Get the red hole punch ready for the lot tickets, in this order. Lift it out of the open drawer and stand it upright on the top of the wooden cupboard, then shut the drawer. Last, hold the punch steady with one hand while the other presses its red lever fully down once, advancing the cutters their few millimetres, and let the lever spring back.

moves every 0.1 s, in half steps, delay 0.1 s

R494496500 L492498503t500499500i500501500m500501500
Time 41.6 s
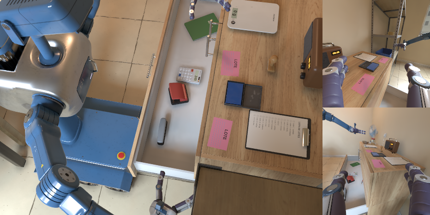C564 R498795319551514585585481451126t500425646i512574647m488574647e403749310 L532772483525506403403501475126t500575645i512426647m488426647e436741541

L491504510508500504500t500497501i500503501m500503501
L485514505518504504500t500487504i500510503m500510503
R494498500 L475528501530508506500t500496501i500503501m500503501
L466544500541512508500t500486504i500511503m500511503
L460556502546514511500t500503497i500499498m500499498
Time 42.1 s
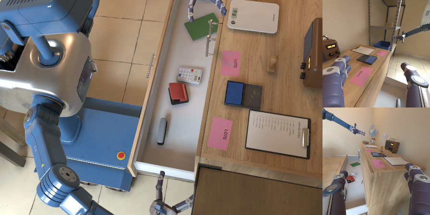C564 R498795318552514584585481451126t500425646i512574647m488574647e403749310 L529777483520523405402501479118t500567648i512432648m488432648e436739541

L455564504549516512500t500495501i500504501m500504501
L448572504547518513500t500507497i500494498m500494498
L444582503545520513500t500505498i500496498m500496498
L443590506541520513500
L443592506534518513500
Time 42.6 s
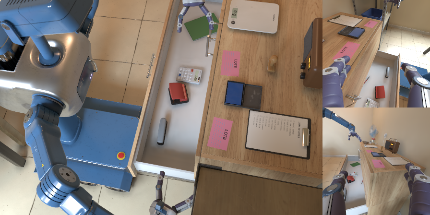C564 R497795318552514584585481451126t500425646i512574647m488574647e403749310 L517798483501561421400496495120t500569646i512432647m488432647e436735537

L445594507527516511500
L451600507525514510500
L462600505519510506500
L467604503515508505500
L473606508510506503500
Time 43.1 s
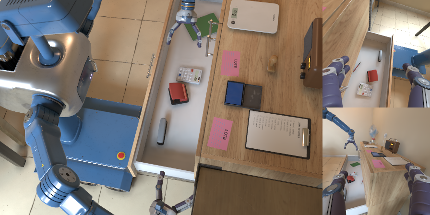C564 R497795318552514584585481451126t500425646i512574647m488574647e403749310 L506825484486576437401488507122t500570646i512431646m488431646e441737534

L480606509508502499500
L483606512
L486604516505496496500
L489604517504494494500
L490606520502492493500
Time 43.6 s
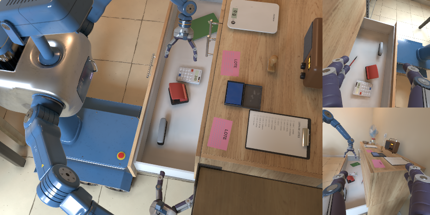C564 R497795318552514584585481451126t500425646i512574647m488574647e403749310 L502855486486580441401488507122t500570646i512431646m488431646e451747532

L489606523501490491500
L489604523502488489500
L488606526502486489500
L487602528502486489500
L483602530504486488500
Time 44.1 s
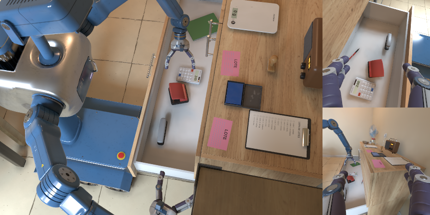C564 R497795318552514584585481451126t500425646i512574647m488574647e403749310 L501884492498581441400496497122t500570646i512431646m488431646e459763529

L479600531506484487500
L479584529506486487500
L477564525507490489500
L484536514504494494500
L492512507
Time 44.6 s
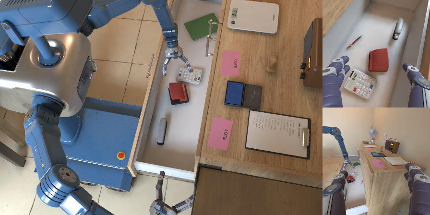C564 R498795318552514584585481451126t500425646i512574647m488574647e403749310 L496907499512583445401506487122t500570646i512431646m488431646e463780527

hold
hold
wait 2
L496496501
L494494502
hold
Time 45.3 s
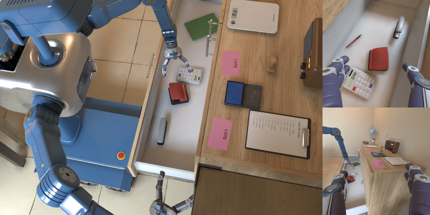C564 R498795318552514584585481451126t500425646i512574647m488574647e403749310 L496908499513583445401506486122t500570646i512431646m488431646e464781527

hold
hold
R494498500 L498500501
R494508500e538530512 L498508501e513528476
R494524500e538546512 L496522501e511542479
R494538500e538560512 L496538501e511556479
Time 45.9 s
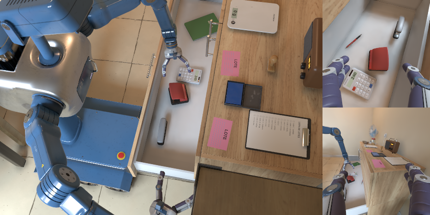C564 R497796318552514584585481451126t500425646i512574647m488574647e403750310 L496909499513583445401506486122t500570646i512431646m488431646e464782527

R496548499e541566513 L498548501e514568474
R496550499e543568512 L498552501e515570471
R494544500e540564511 L498544501e513564476
R494540502e538562512 L496540501e510560480
R494538502e536562512 L496538501e510558481
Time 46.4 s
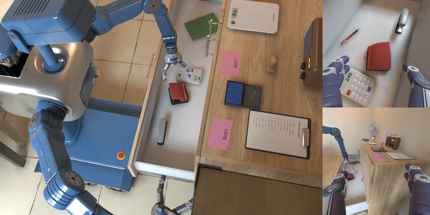C564 R498808318552514584585481451126t500425646i512574647m488574647e404762310 L496922499513583445401506486122t500570646i512431646m488431646e464795526

R494528500e534558511 L496530501e508550487
R494512500e532542512 L498512501e506532487
L499500503
hold
hold
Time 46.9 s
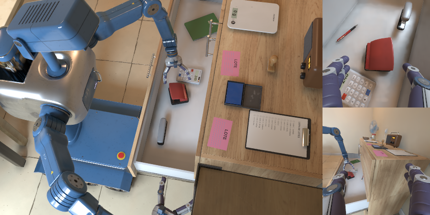C564 R498815318552514584585481451126t500425646i512574647m488574647e404770310 L496928499513583445401506486122t500570646i512431646m488431646e463801527

hold
L495516498
L494536494499498498500
L495556491499496498500
L495568491
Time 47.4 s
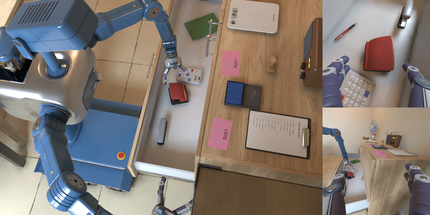C564 R497815318552514584585481451126t500425646i512574647m488574647e404769310 L496932498513583445401506486122t500570646i512431646m488431646e465805524

L495566491502498499500
L495554493
L496542495
L496532495
L497516497
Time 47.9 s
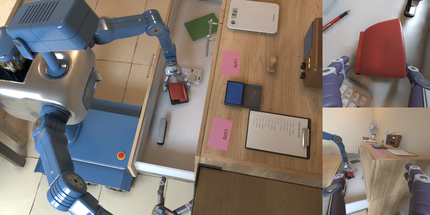C564 R498815318552514584585481451126t500425646i512574647m488574647e404769310 L495948496514583446401506484122t500570646i512431646m488431646e467821514

hold
hold
Lt500494500i500506500m500506500
hold
Li500505500m500505500
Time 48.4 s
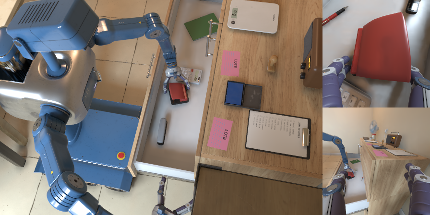C564 R498815318552514584585481451126t500425646i512574647m488574647e404770310 L495950496514583446401506484115t500568645i512435647m488435647e467824513

Lt500496500i500505500m500505500
Li500505500m500505500
Lt500496500i500505500m500505500
Lt500496500i500505500m500499500
Lt500495500i500505500
Lt500495501i500505500
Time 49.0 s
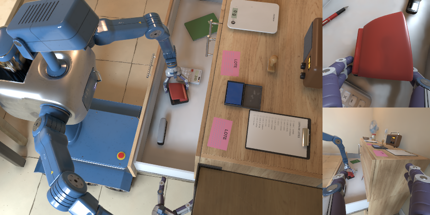C564 R498815318552514584585481451126t500425646i512574647m488574647e404770310 L495950496514583446401506484105t500564645i512442646m488440646e467824513

L498498501t500495501i500505500
Lt500495500i500506500
Lt500500501i500506500
Lt500501500i500506500
Lt500499500i500501500m500501500
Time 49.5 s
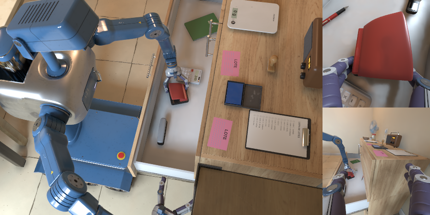C564 R498815318552514584585481451126t500425646i512574647m488574647e404770310 L495950496514583446401506484100t500560645i512448646m488438647e467824513

Lt500486501i500508500m500510501
Lt500473501i500517500m500519502
Lt500466499i500524499m500524501
Li500525499
Lt500466497i500526498m500524500
hold
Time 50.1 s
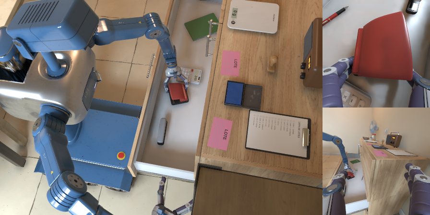C564 R498815318552514584585481451126t500425646i512574647m488574647e404770310 L495950496514583446401506484095t500558646i512449646m488442647e467824513

Li500527498
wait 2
R493504509496500506500 L498476501
R492514518492498513500 L502450499
R488520526488498519500 L509420490496504499500
R484526533487496524500 L515398482491510499500
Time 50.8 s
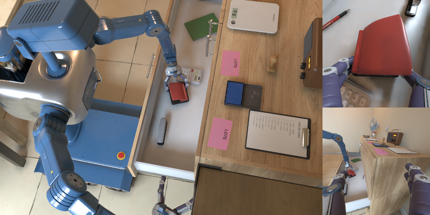C564 R497817320550519584586484452126t500425646i512574647m488574647e404768311 L496946496514583446402506484095t500557645i512449646m488442647e467819515

R483532540486496526500 L519392476491514499500
R480536545485496529500 L520392474492516501500
R477538549487498528500 L520390472494516500500
R474540552487498530500 L520390472496516499500
R470544558488498532500 L518388472496516499500
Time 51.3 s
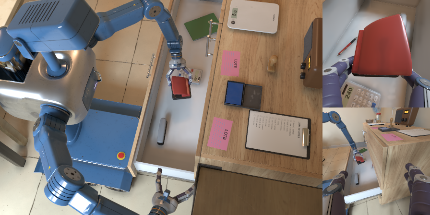C564 R494827331540539583590499457126t500425646i512574647m488574647e403763314 L501920489507580440400506496095t500557645i512449646m488442647e466796522

R470546560489500529500 L514392474496514501500
R466550563492502531500 L511388473496512501500
R461546563494504530500 L508392474498512501500
R458548566496504529500 L508386476498510501500
R457546564498506529500 L505390479498508501500
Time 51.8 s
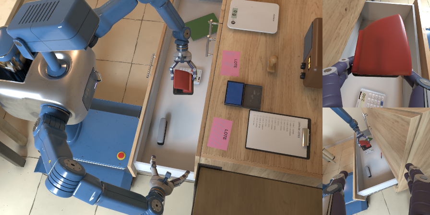C564 R486840348527556579587521455126t500425646i512574647m488574647e405757319 L505891481500578438401506508095t500557645i512449646m488442647e459776526

R454546566499508528500 L503388480500506500500
R452544566501508525500 L499388479500506500500
R449544565501510525500 L498386482
R450544561501510525500 L496388484
R448542561503510526500 L496388484499498503500
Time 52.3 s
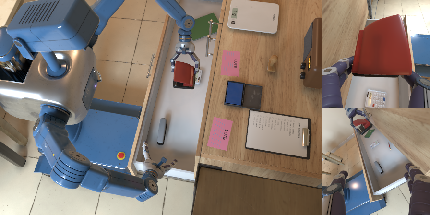C564 R475854366517562577576542450126t500425646i512574647m488574647e410754325 L507862474496579439401507514095t500557645i512449646m488442647e449759527

R443542561503512526500 L496386484499496503500
R443540559503514525500 L497388486498494501500
R442538557504514524500 L499390485497490499500
R439538556504514524500 L503390486497484499500
R435540555505516526500 L511390483498478501500
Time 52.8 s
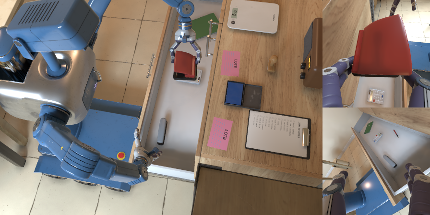C564 R461865383511563577558559444126t500425646i512574647m488574647e418754332 L508833469499579439401506509095t500557645i512449646m488442647e437746526

R434538552507516525500 L522400484496472499500
R434538552507518525500 L534410481496466499500
R433538550504520524500 L541430483497462499500
R434538547504520524500 L542450487500464500500
R432540546506522523500 L545462488500462500500
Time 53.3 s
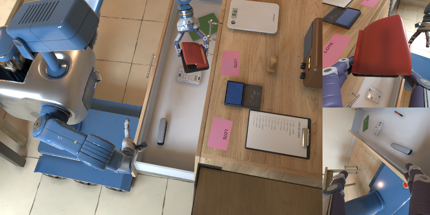C564 R444876397508561579532573440126t500425646i512574647m488574647e428760339 L516809464516578440402506482095t500557645i512449646m488442647e428736518

R433542543506522521500 L546472486500462500500
R436546540504524518500 L546478486500462500500
R443550536504526516500 L546480486500462500500
R451558528500530511500 L547486487500462500500
R459564521497530503500 L547488487500462500500
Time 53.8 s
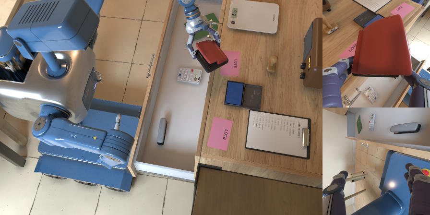C564 R428888408514559579505579439126t500425646i512574647m488574647e442778350 L530802460534579450414506450095t500557645i512449646m488442647e429732505

R472562512492530496500 L546492486501462497500
R483558506489530493500 L545494484501462497500
R490556502488528490500 L547496483499462498500t500468498m500526501
R493554498489528487500 L547500483499462498500
R498552494488526485500 L549506482499462498500
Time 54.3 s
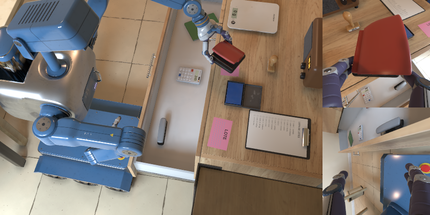C564 R422905411535564568490575435126t500425646i512574647m488574647e449806364 L544801456549580466437506423095t500557645i512449646m488442647e434732491

R503554490486526484500 L550508480499462496500
R509552490486522486500 L552516479499464496500
R512552491489518487500 L556524478498468494500
R518546491493512492500 L547530483499480496500
R521538494 L535530490
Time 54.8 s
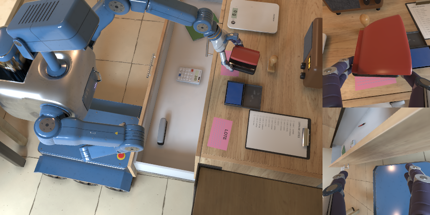C564 R424919408556565552485570430126t500425646i512574647m488574647e447826374 L560806451559579484466506406095t500557645i512449646m488442647e444739477

R514520497 L515518499
hold
L492494503
hold
hold
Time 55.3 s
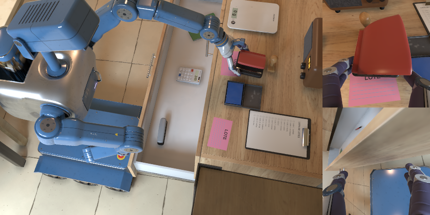C564 R428925407558565550484569429126t500425646i512574647m488574647e446829374 L565811449559579486469506405095t500557645i512449646m488442647e449744475

hold
hold
R496498501
hold
R496498501
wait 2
L496498501501500496500
L500502500
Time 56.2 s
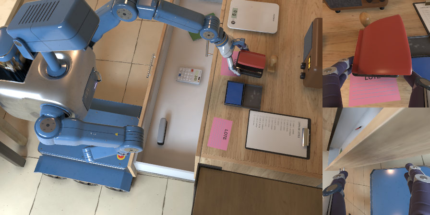C564 R427924407558565550484569429126t500425646i512574647m488574647e446829374 L565811449559579486469506405095t500557645i512449646m488442647e449744475

L500504500499502496500
L500504500499502496500
L500504500
L501504497501502496500
L499504498
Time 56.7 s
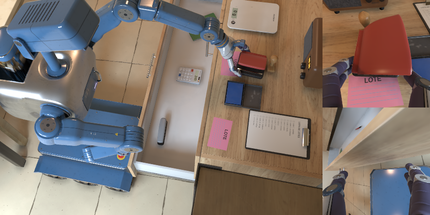C564 R427924407558565550484569429126t500425646i512574647m488574647e446829374 L567813449561578485468507406095t500557645i512449646m488442647e450745475

L496506501
L494506502
L494506502
L494506500
L494508500
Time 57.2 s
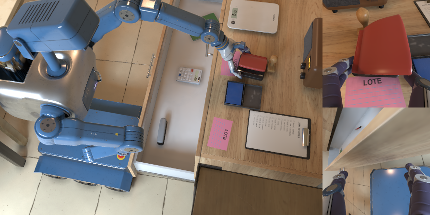C564 R427924407558565550484569429126t500425646i512574647m488574647e446829374 L567816449562577485467508406095t500557645i512449646m488442647e451746475

L494508500
L494508502
L494496502
hold
hold
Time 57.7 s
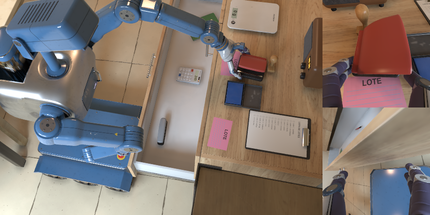C564 R427924407558565550484569429126t500425646i512574647m488574647e446829374 L567817449562577484467507406095t500557645i512449646m488442647e451746475

hold
R498498501
hold
L496498501t500475500i500522499m500521502
R500500500499498498500 Lt500490501i500508500m500508501
R503500501497496497500 Lt500501500i500499500m500499500
R507502502496496495500 Lt500503500i500497500m500497500
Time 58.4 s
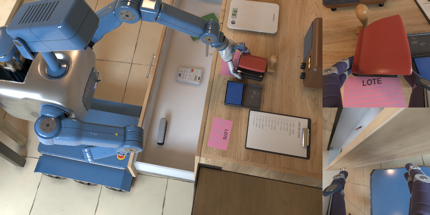C564 R428924407558564550485569429126t500425646i512574647m488574647e446829374 L567817449562577484467507406095t500558646i512449647m488441647e451746475

R509502501494494494500 Lt500504500i500495500m500495500
R510504498490492491500 L496498499t500512500i500484500m500487500
R515504499490490489500 Lt500510500i500486500m500492500
R521506499490490489500 Lt500505500i500491500m500499500
R526506497487488488500 L494496502
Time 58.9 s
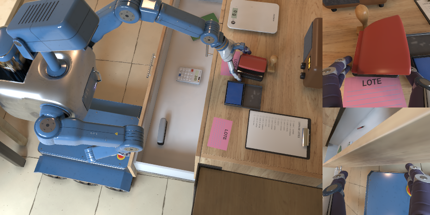C564 R431926407559564549494564424126t500425646i512574647m488574647e446828375 L567817449562577484467507406120t500569645i512435647m488430647e451746475

R536508493484488485500 L491488503499500498500t500498500
R555510489482486481500 L482480504499500496500
R582510485481484477500 L476472504498500494500
R594510483483486476500i500503499 L470466506497500492500
R602506482486490479500 L465462510498498490500
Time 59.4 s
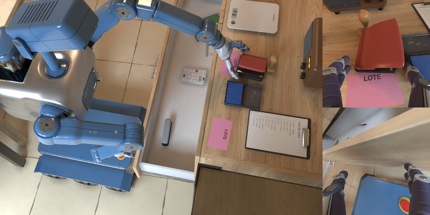C564 R439928405561565546507553416126t500425646i512571647m488574647e447824376 L564813449564575484467508406118t500568645i512432647m488433647e448743476

R608504480489494483500i500504499 L465462510498498490500
R611500479495496485500i500505498 L470470506497500492500
R616498479495498487500 L479478506498500494500
R616498479495500487500i500506498 L489488504
R616498479495500487500i500507498
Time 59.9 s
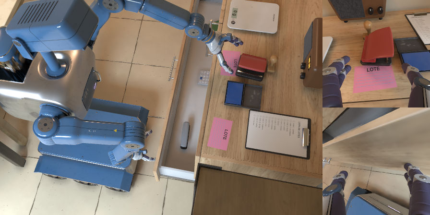C564 R464930400566562542511547412126t500425646i512571647m488574647e449817374 L557805451570569483469508405118t500568645i512432647m488433647e438735478

R616498479496500489500i500507498
R614498480496500489500
R603498480496500489500i500508497
R589496483496498489500i500508496
R574496486
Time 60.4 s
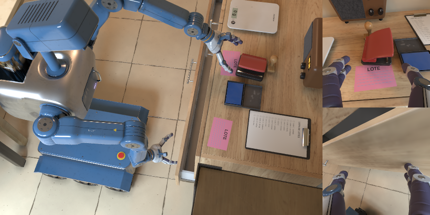C564 R490931395571560537510543410126t500425646i512572648m488574647e449815373 L557804452570569483469508405118t500568645i512432647m488433647e437734478

R564496488497498492500i500508496
R554494489497498492500
R543494491497498492500i500508496
R530494494i500509496
R518492496
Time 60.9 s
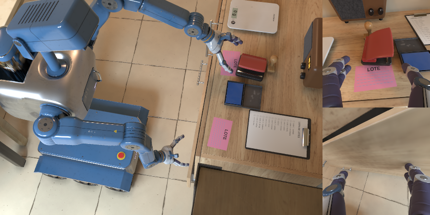C564 R503932393573559535509542410126t500425646i512572647m488574647e449816372 L557804452570569483469508405118t500568645i512432647m488433647e437734478

hold
Ri500510496
hold
R514492497
R519492495i500511496
R523492494
R528492494 L497500499
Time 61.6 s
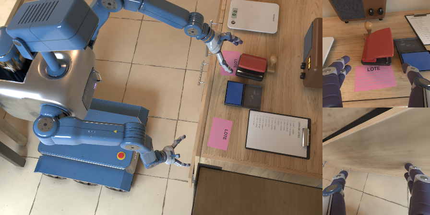C564 R504932393573559534509542409126t500425646i512572647m488574647e449816372 L557804452570569483469508405118t500568645i512432647m488433647e437734478

R526492495i500512495
R523494494
R521494494i500512494
R521492494i500513494
R521492494
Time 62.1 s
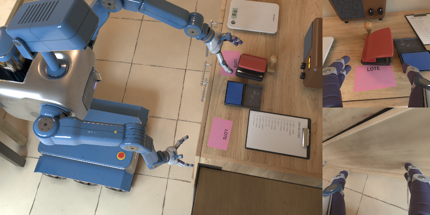C564 R508931392573558534509542410126t500425646i512573648m488574647e449817372 L557804451570569483469508405118t500568645i512432647m488433647e437734478

R521492494
R519494495i500512494
R516496496i500510495
R519494495i500510495
R524494496i500510495
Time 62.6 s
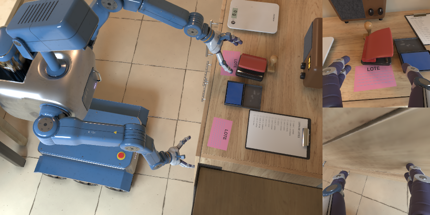C564 R511931391574559534509541409126t500425646i512575647m488574647e449817372 L556804451570569483469508405118t500568645i512432647m488433647e437734478

R498498501500500500500
hold
R495502504i500506497 L498500501
Ri500494503
Ri500491504
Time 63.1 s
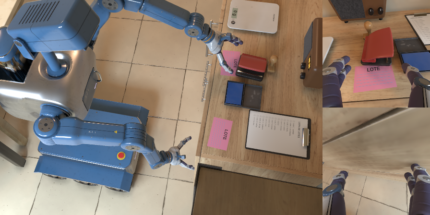C564 R511932391574559533507541409126t500425645i512584642m488574647e449817372 L557805451570569483469508405118t500568645i512432647m488433647e438734478

Ri500491504
Ri500493503
R482492504i500494502
R459486511
R447460513499496498500i500499500
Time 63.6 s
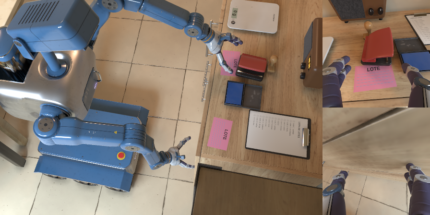C564 R510931391574559533508541409126t500425645i512574647m488574647e449816372 L557805451570569483469508405118t500568645i512432647m488433647e437734478

R452424513499490496500i500502500
R464402511499486496500i500502499
R474392510498482494500
R482390509498482494500
R486388509498482494500
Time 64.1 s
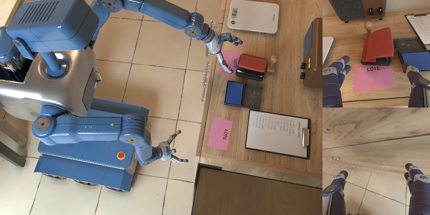C564 R499912393572558539518539409126t500425646i512573647m488574647e450797374 L557805451570569483469508405118t500568645i512432647m488433647e437734478

R488390509497484492500
R488390509495484493500
R490390508495484493500
R490390508495484491500
R490390508497486491500
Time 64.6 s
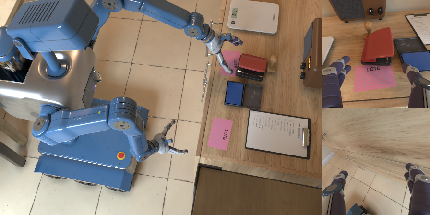C564 R496883395569555547533533412126t500425646i512574646m488574647e444770377 L557805451570569483469508405118t500568645i512432647m488433647e437734478

R490392508497486491500
R490390508494486489500
R491392510494486489500
R493390509493488488500
R495392508495488487500
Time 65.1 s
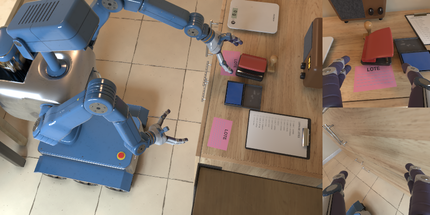C564 R494853397568552552547525415126t500425646i512574646m488574647e428746383 L557805451570569483469508405118t500568645i512432647m488433647e437734478

R499388509495488485500
R502390510493490486500
R510390509492492484500
R520394510492492484500
R539404507494494483500
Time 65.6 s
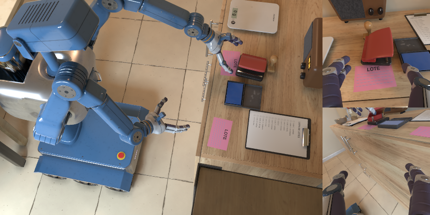C564 R495824399569547555556512418126t500425646i512574646m488574647e407731389 L557805451570569483469508405118t500568645i512432647m488433647e437734478

R559412504494498483500
R575430503495500485500
R589444504495502487500
R595462504500504489500 L500504500
R601472504502506489500 L506512498
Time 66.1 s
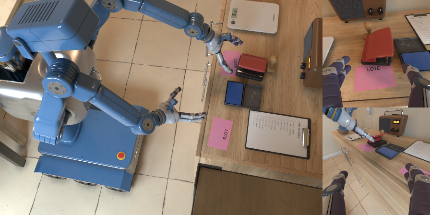C564 R512803400574540554559499419126t500425646i512574646m488574647e404730390 L557805451570569483469508405118t500568645i512432647m488433647e437734478

R602482506504506488500 L511520496
R603486509506506487500 L516526496
R604490511508506487500 L520530497
R604494516507506485500 L520530497
R602498523509506484500 L518528496
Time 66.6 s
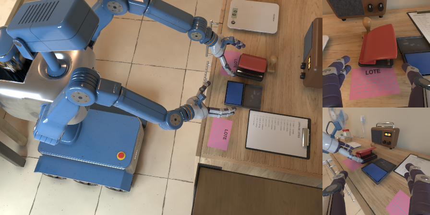C564 R540797401580531552555497417126t500425646i512574646m488574647e420739386 L561811450570569483469508405118t500568645i512432647m488433647e442738477

R598502530512504485500 L513524495
R584506538509502488500 L511518496
R565510545 L510514498
R543512544 L504508501
R526510537
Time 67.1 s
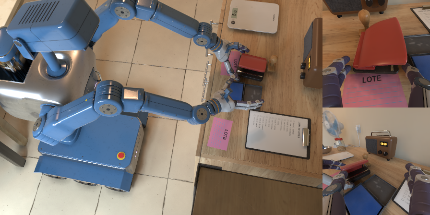C564 R566797409584519551553496415126t500425646i512574646m488574647e437757385 L566817449570569483469508405118t500568645i512432647m488433647e448743476

R511508524
hold
hold
hold
hold
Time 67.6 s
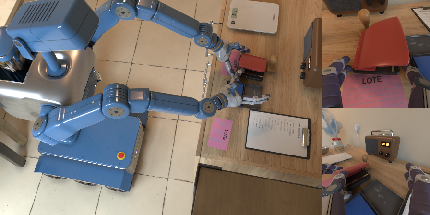C564 R571799414584519551552496415126t500425646i512574646m488574647e440764386 L566817449570569483469508405119t500568645i512432647m488433647e448743476

R493500509497498499500 Lt500498501i500502500m500502500
R497498516495498498500 Lt500495500i500504500m500505500
R501498521 Li500504500
R499500522 Li500504500m500504500
R499502520 Lt500496501i500504500m500504500
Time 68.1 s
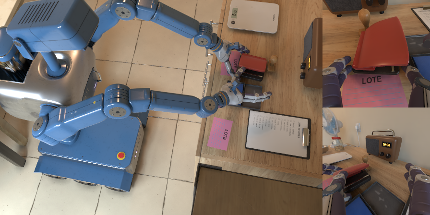C564 R573798417584519551553494415126t500425646i512574646m488574647e442766386 L566817449570569483469508405112t500566645i512436647m488438647e448743476

R498504518 Lt500496501i500504500m500504500
R495504515 Lt500496501i500504500m500500499
R490504512 Lt500495500i500504500m500499500
R486506509 Lt500495500i500504500
R486508507500498500500 Lt500495500i500504500
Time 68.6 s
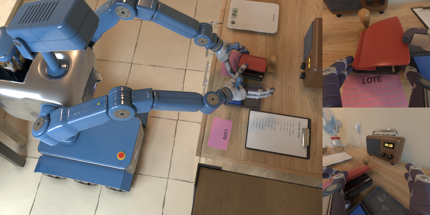C564 R576799421584519551553494415126t500425646i512574646m488574647e444772387 L566817449570569483469508405105t500563645i512442647m488440646e448743476

R485508505 Lt500501500i500504500
R482508502 Li500504500
R481512500 Li500504500
R479512501 Li500504500
R481518500 Li500504500
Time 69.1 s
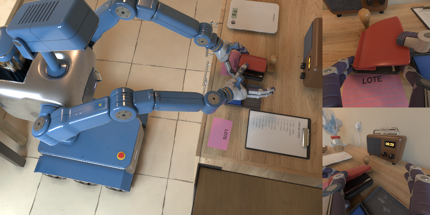C564 R577800422583519552554494416126t500425646i512574646m488574647e445774387 L566817449570569483469508405102t500562645i512447647m488439647e448743476

R482520502 Lt500493501m500504501
R482522502 Lt500481501i500512500m500513501
R482524502 Lt500469499i500521499m500522501
R482528502 Lt500468499i500525499m500524501
R482528504496500499500 Lt500468498i500526498m500525500
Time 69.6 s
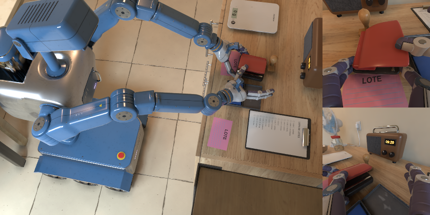C564 R577803421583519552554495416126t500426646i512574646m488574647e445775387 L566817449570569483469508405096t500558646i512449647m488442647e448743476

R483530506
R485530505t500498499 Lt500468498i500526498
R486532507
R486532507t500497499
hold
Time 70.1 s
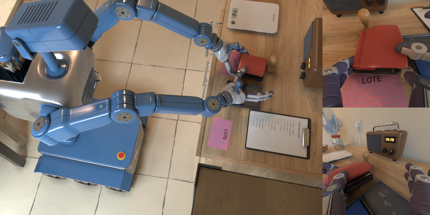C564 R576806421583518553554497416126t500426646i512574646m488574647e446777386 L566817449570569483469508405095t500557646i512449647m488442647e448743476

Rt500496499
hold
Rt500496498
hold
R486518509t500495498
R486508507t500495498
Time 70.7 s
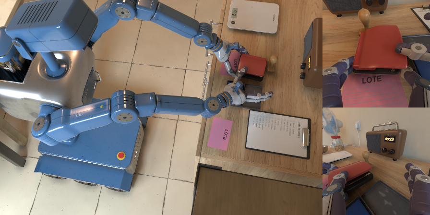C564 R576806421583518553554498416126t500426646i512574646m488574647e446777386 L566817449570569483469508405095t500557646i512449647m488442647e449743476

R484498508
R484490508
R485486505
R484484504
R481482500
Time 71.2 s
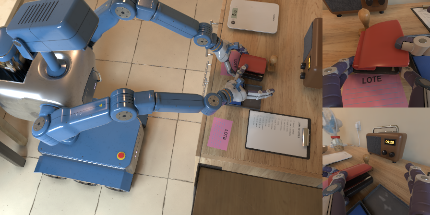C564 R577802421583519552553496416126t500424645i512574646m488574647e445775387 L566817449570569483469508405095t500557646i512449647m488442647e448743476

R478478497
R473478491
R469482486t500502501
R473488491499500498500t500503501
hold
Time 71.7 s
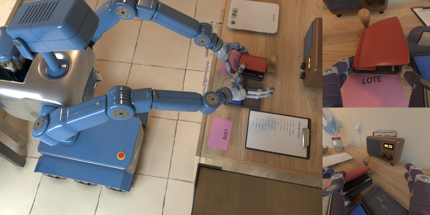C564 R575797419584520551553494416126t500422645i512574646m488574647e443770387 L566817449570569483469508405095t500557646i512449647m488442647e448743476

hold
hold
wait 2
R474498488499500503500 Lt500484501i500513500m500513501
R462496471498502507500 Lt500499500i500500501m500500501
R450490454500502511500 Lt500502500i500498500m500498500
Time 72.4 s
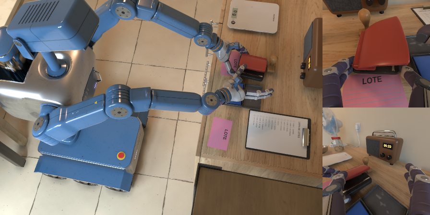C564 R573796417584521551553494415126t500425645i512574646m488574647e442768387 L566817449570569483469508405096t500558646i512449647m488442647e448743476

R444490446498502513500 Lt500504500i500496500m500496500
R441492443497502514500 Lt500510500i500487500m500490500
R440492441497502514500 Lt500510500i500486500m500489500
R441494443497502514500 L496498499t500510499m500495500
R444494444496502512500 L494494500t500506499i500496500m500502500
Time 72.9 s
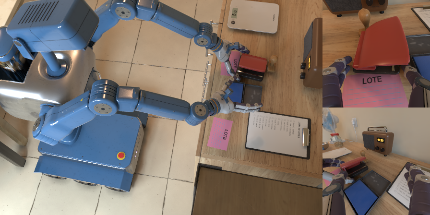C564 R560794402582531548551498414126t500425645i512574646m488574647e433752383 L566818449570569483469508405119t500569646i512435647m488430647e448743476

R452494456497502510500 L482480504498500501500t500503499
R463496469498502507500 L465462510t500498500
R478498487499500504500 L450444514497500503500t500496501i500501500
R489498498 L438434516496500506500t500496501
L433432516494500506500
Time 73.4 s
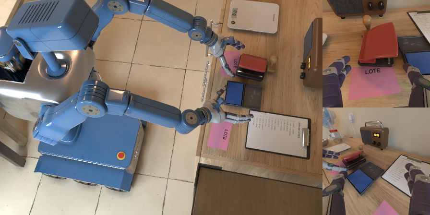C564 R552794392580537546550500413126t500425645i512574646m488574647e426744378 L558809451569570481469506405119t500570645i512433647m488433647e442737478

L435438515494500506500
L445448513495500504500
L459462511497500503500
L477480506
hold
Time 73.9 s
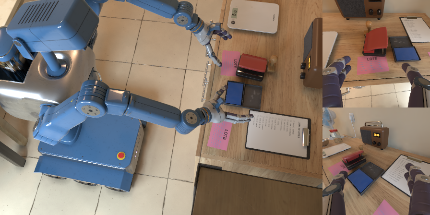C564 R552793392580538546550500413126t500425645i512574646m488574647e426744378 L545796454566572478469500405117t500568646i512434647m488433647e427728484

hold
hold
hold
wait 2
L496500501
hold
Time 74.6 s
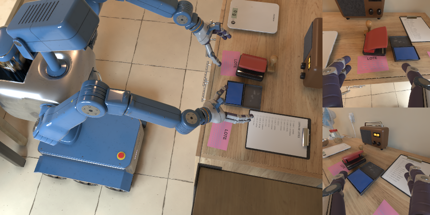C564 R552794392580538546550500413126t500425645i512574646m488574647e426744378 L544796454566572478469500405117t500568646i512434647m488433647e426728484

hold
hold
hold
hold
hold
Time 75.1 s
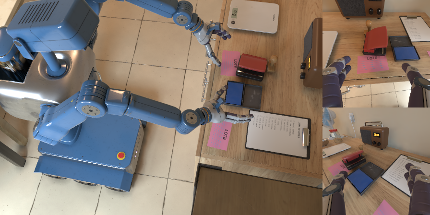C564 R552794392580538546550500413126t500425645i512574646m488574647e426744378 L544796454566572478469500405117t500568646i512434647m488433647e426728484

hold
hold
hold
hold
hold
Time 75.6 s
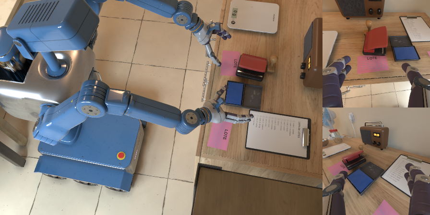C564 R552794392580538546550500413126t500425645i512574646m488574647e426744378 L544796454566572478469500405117t500568646i512434647m488433647e426728484

done
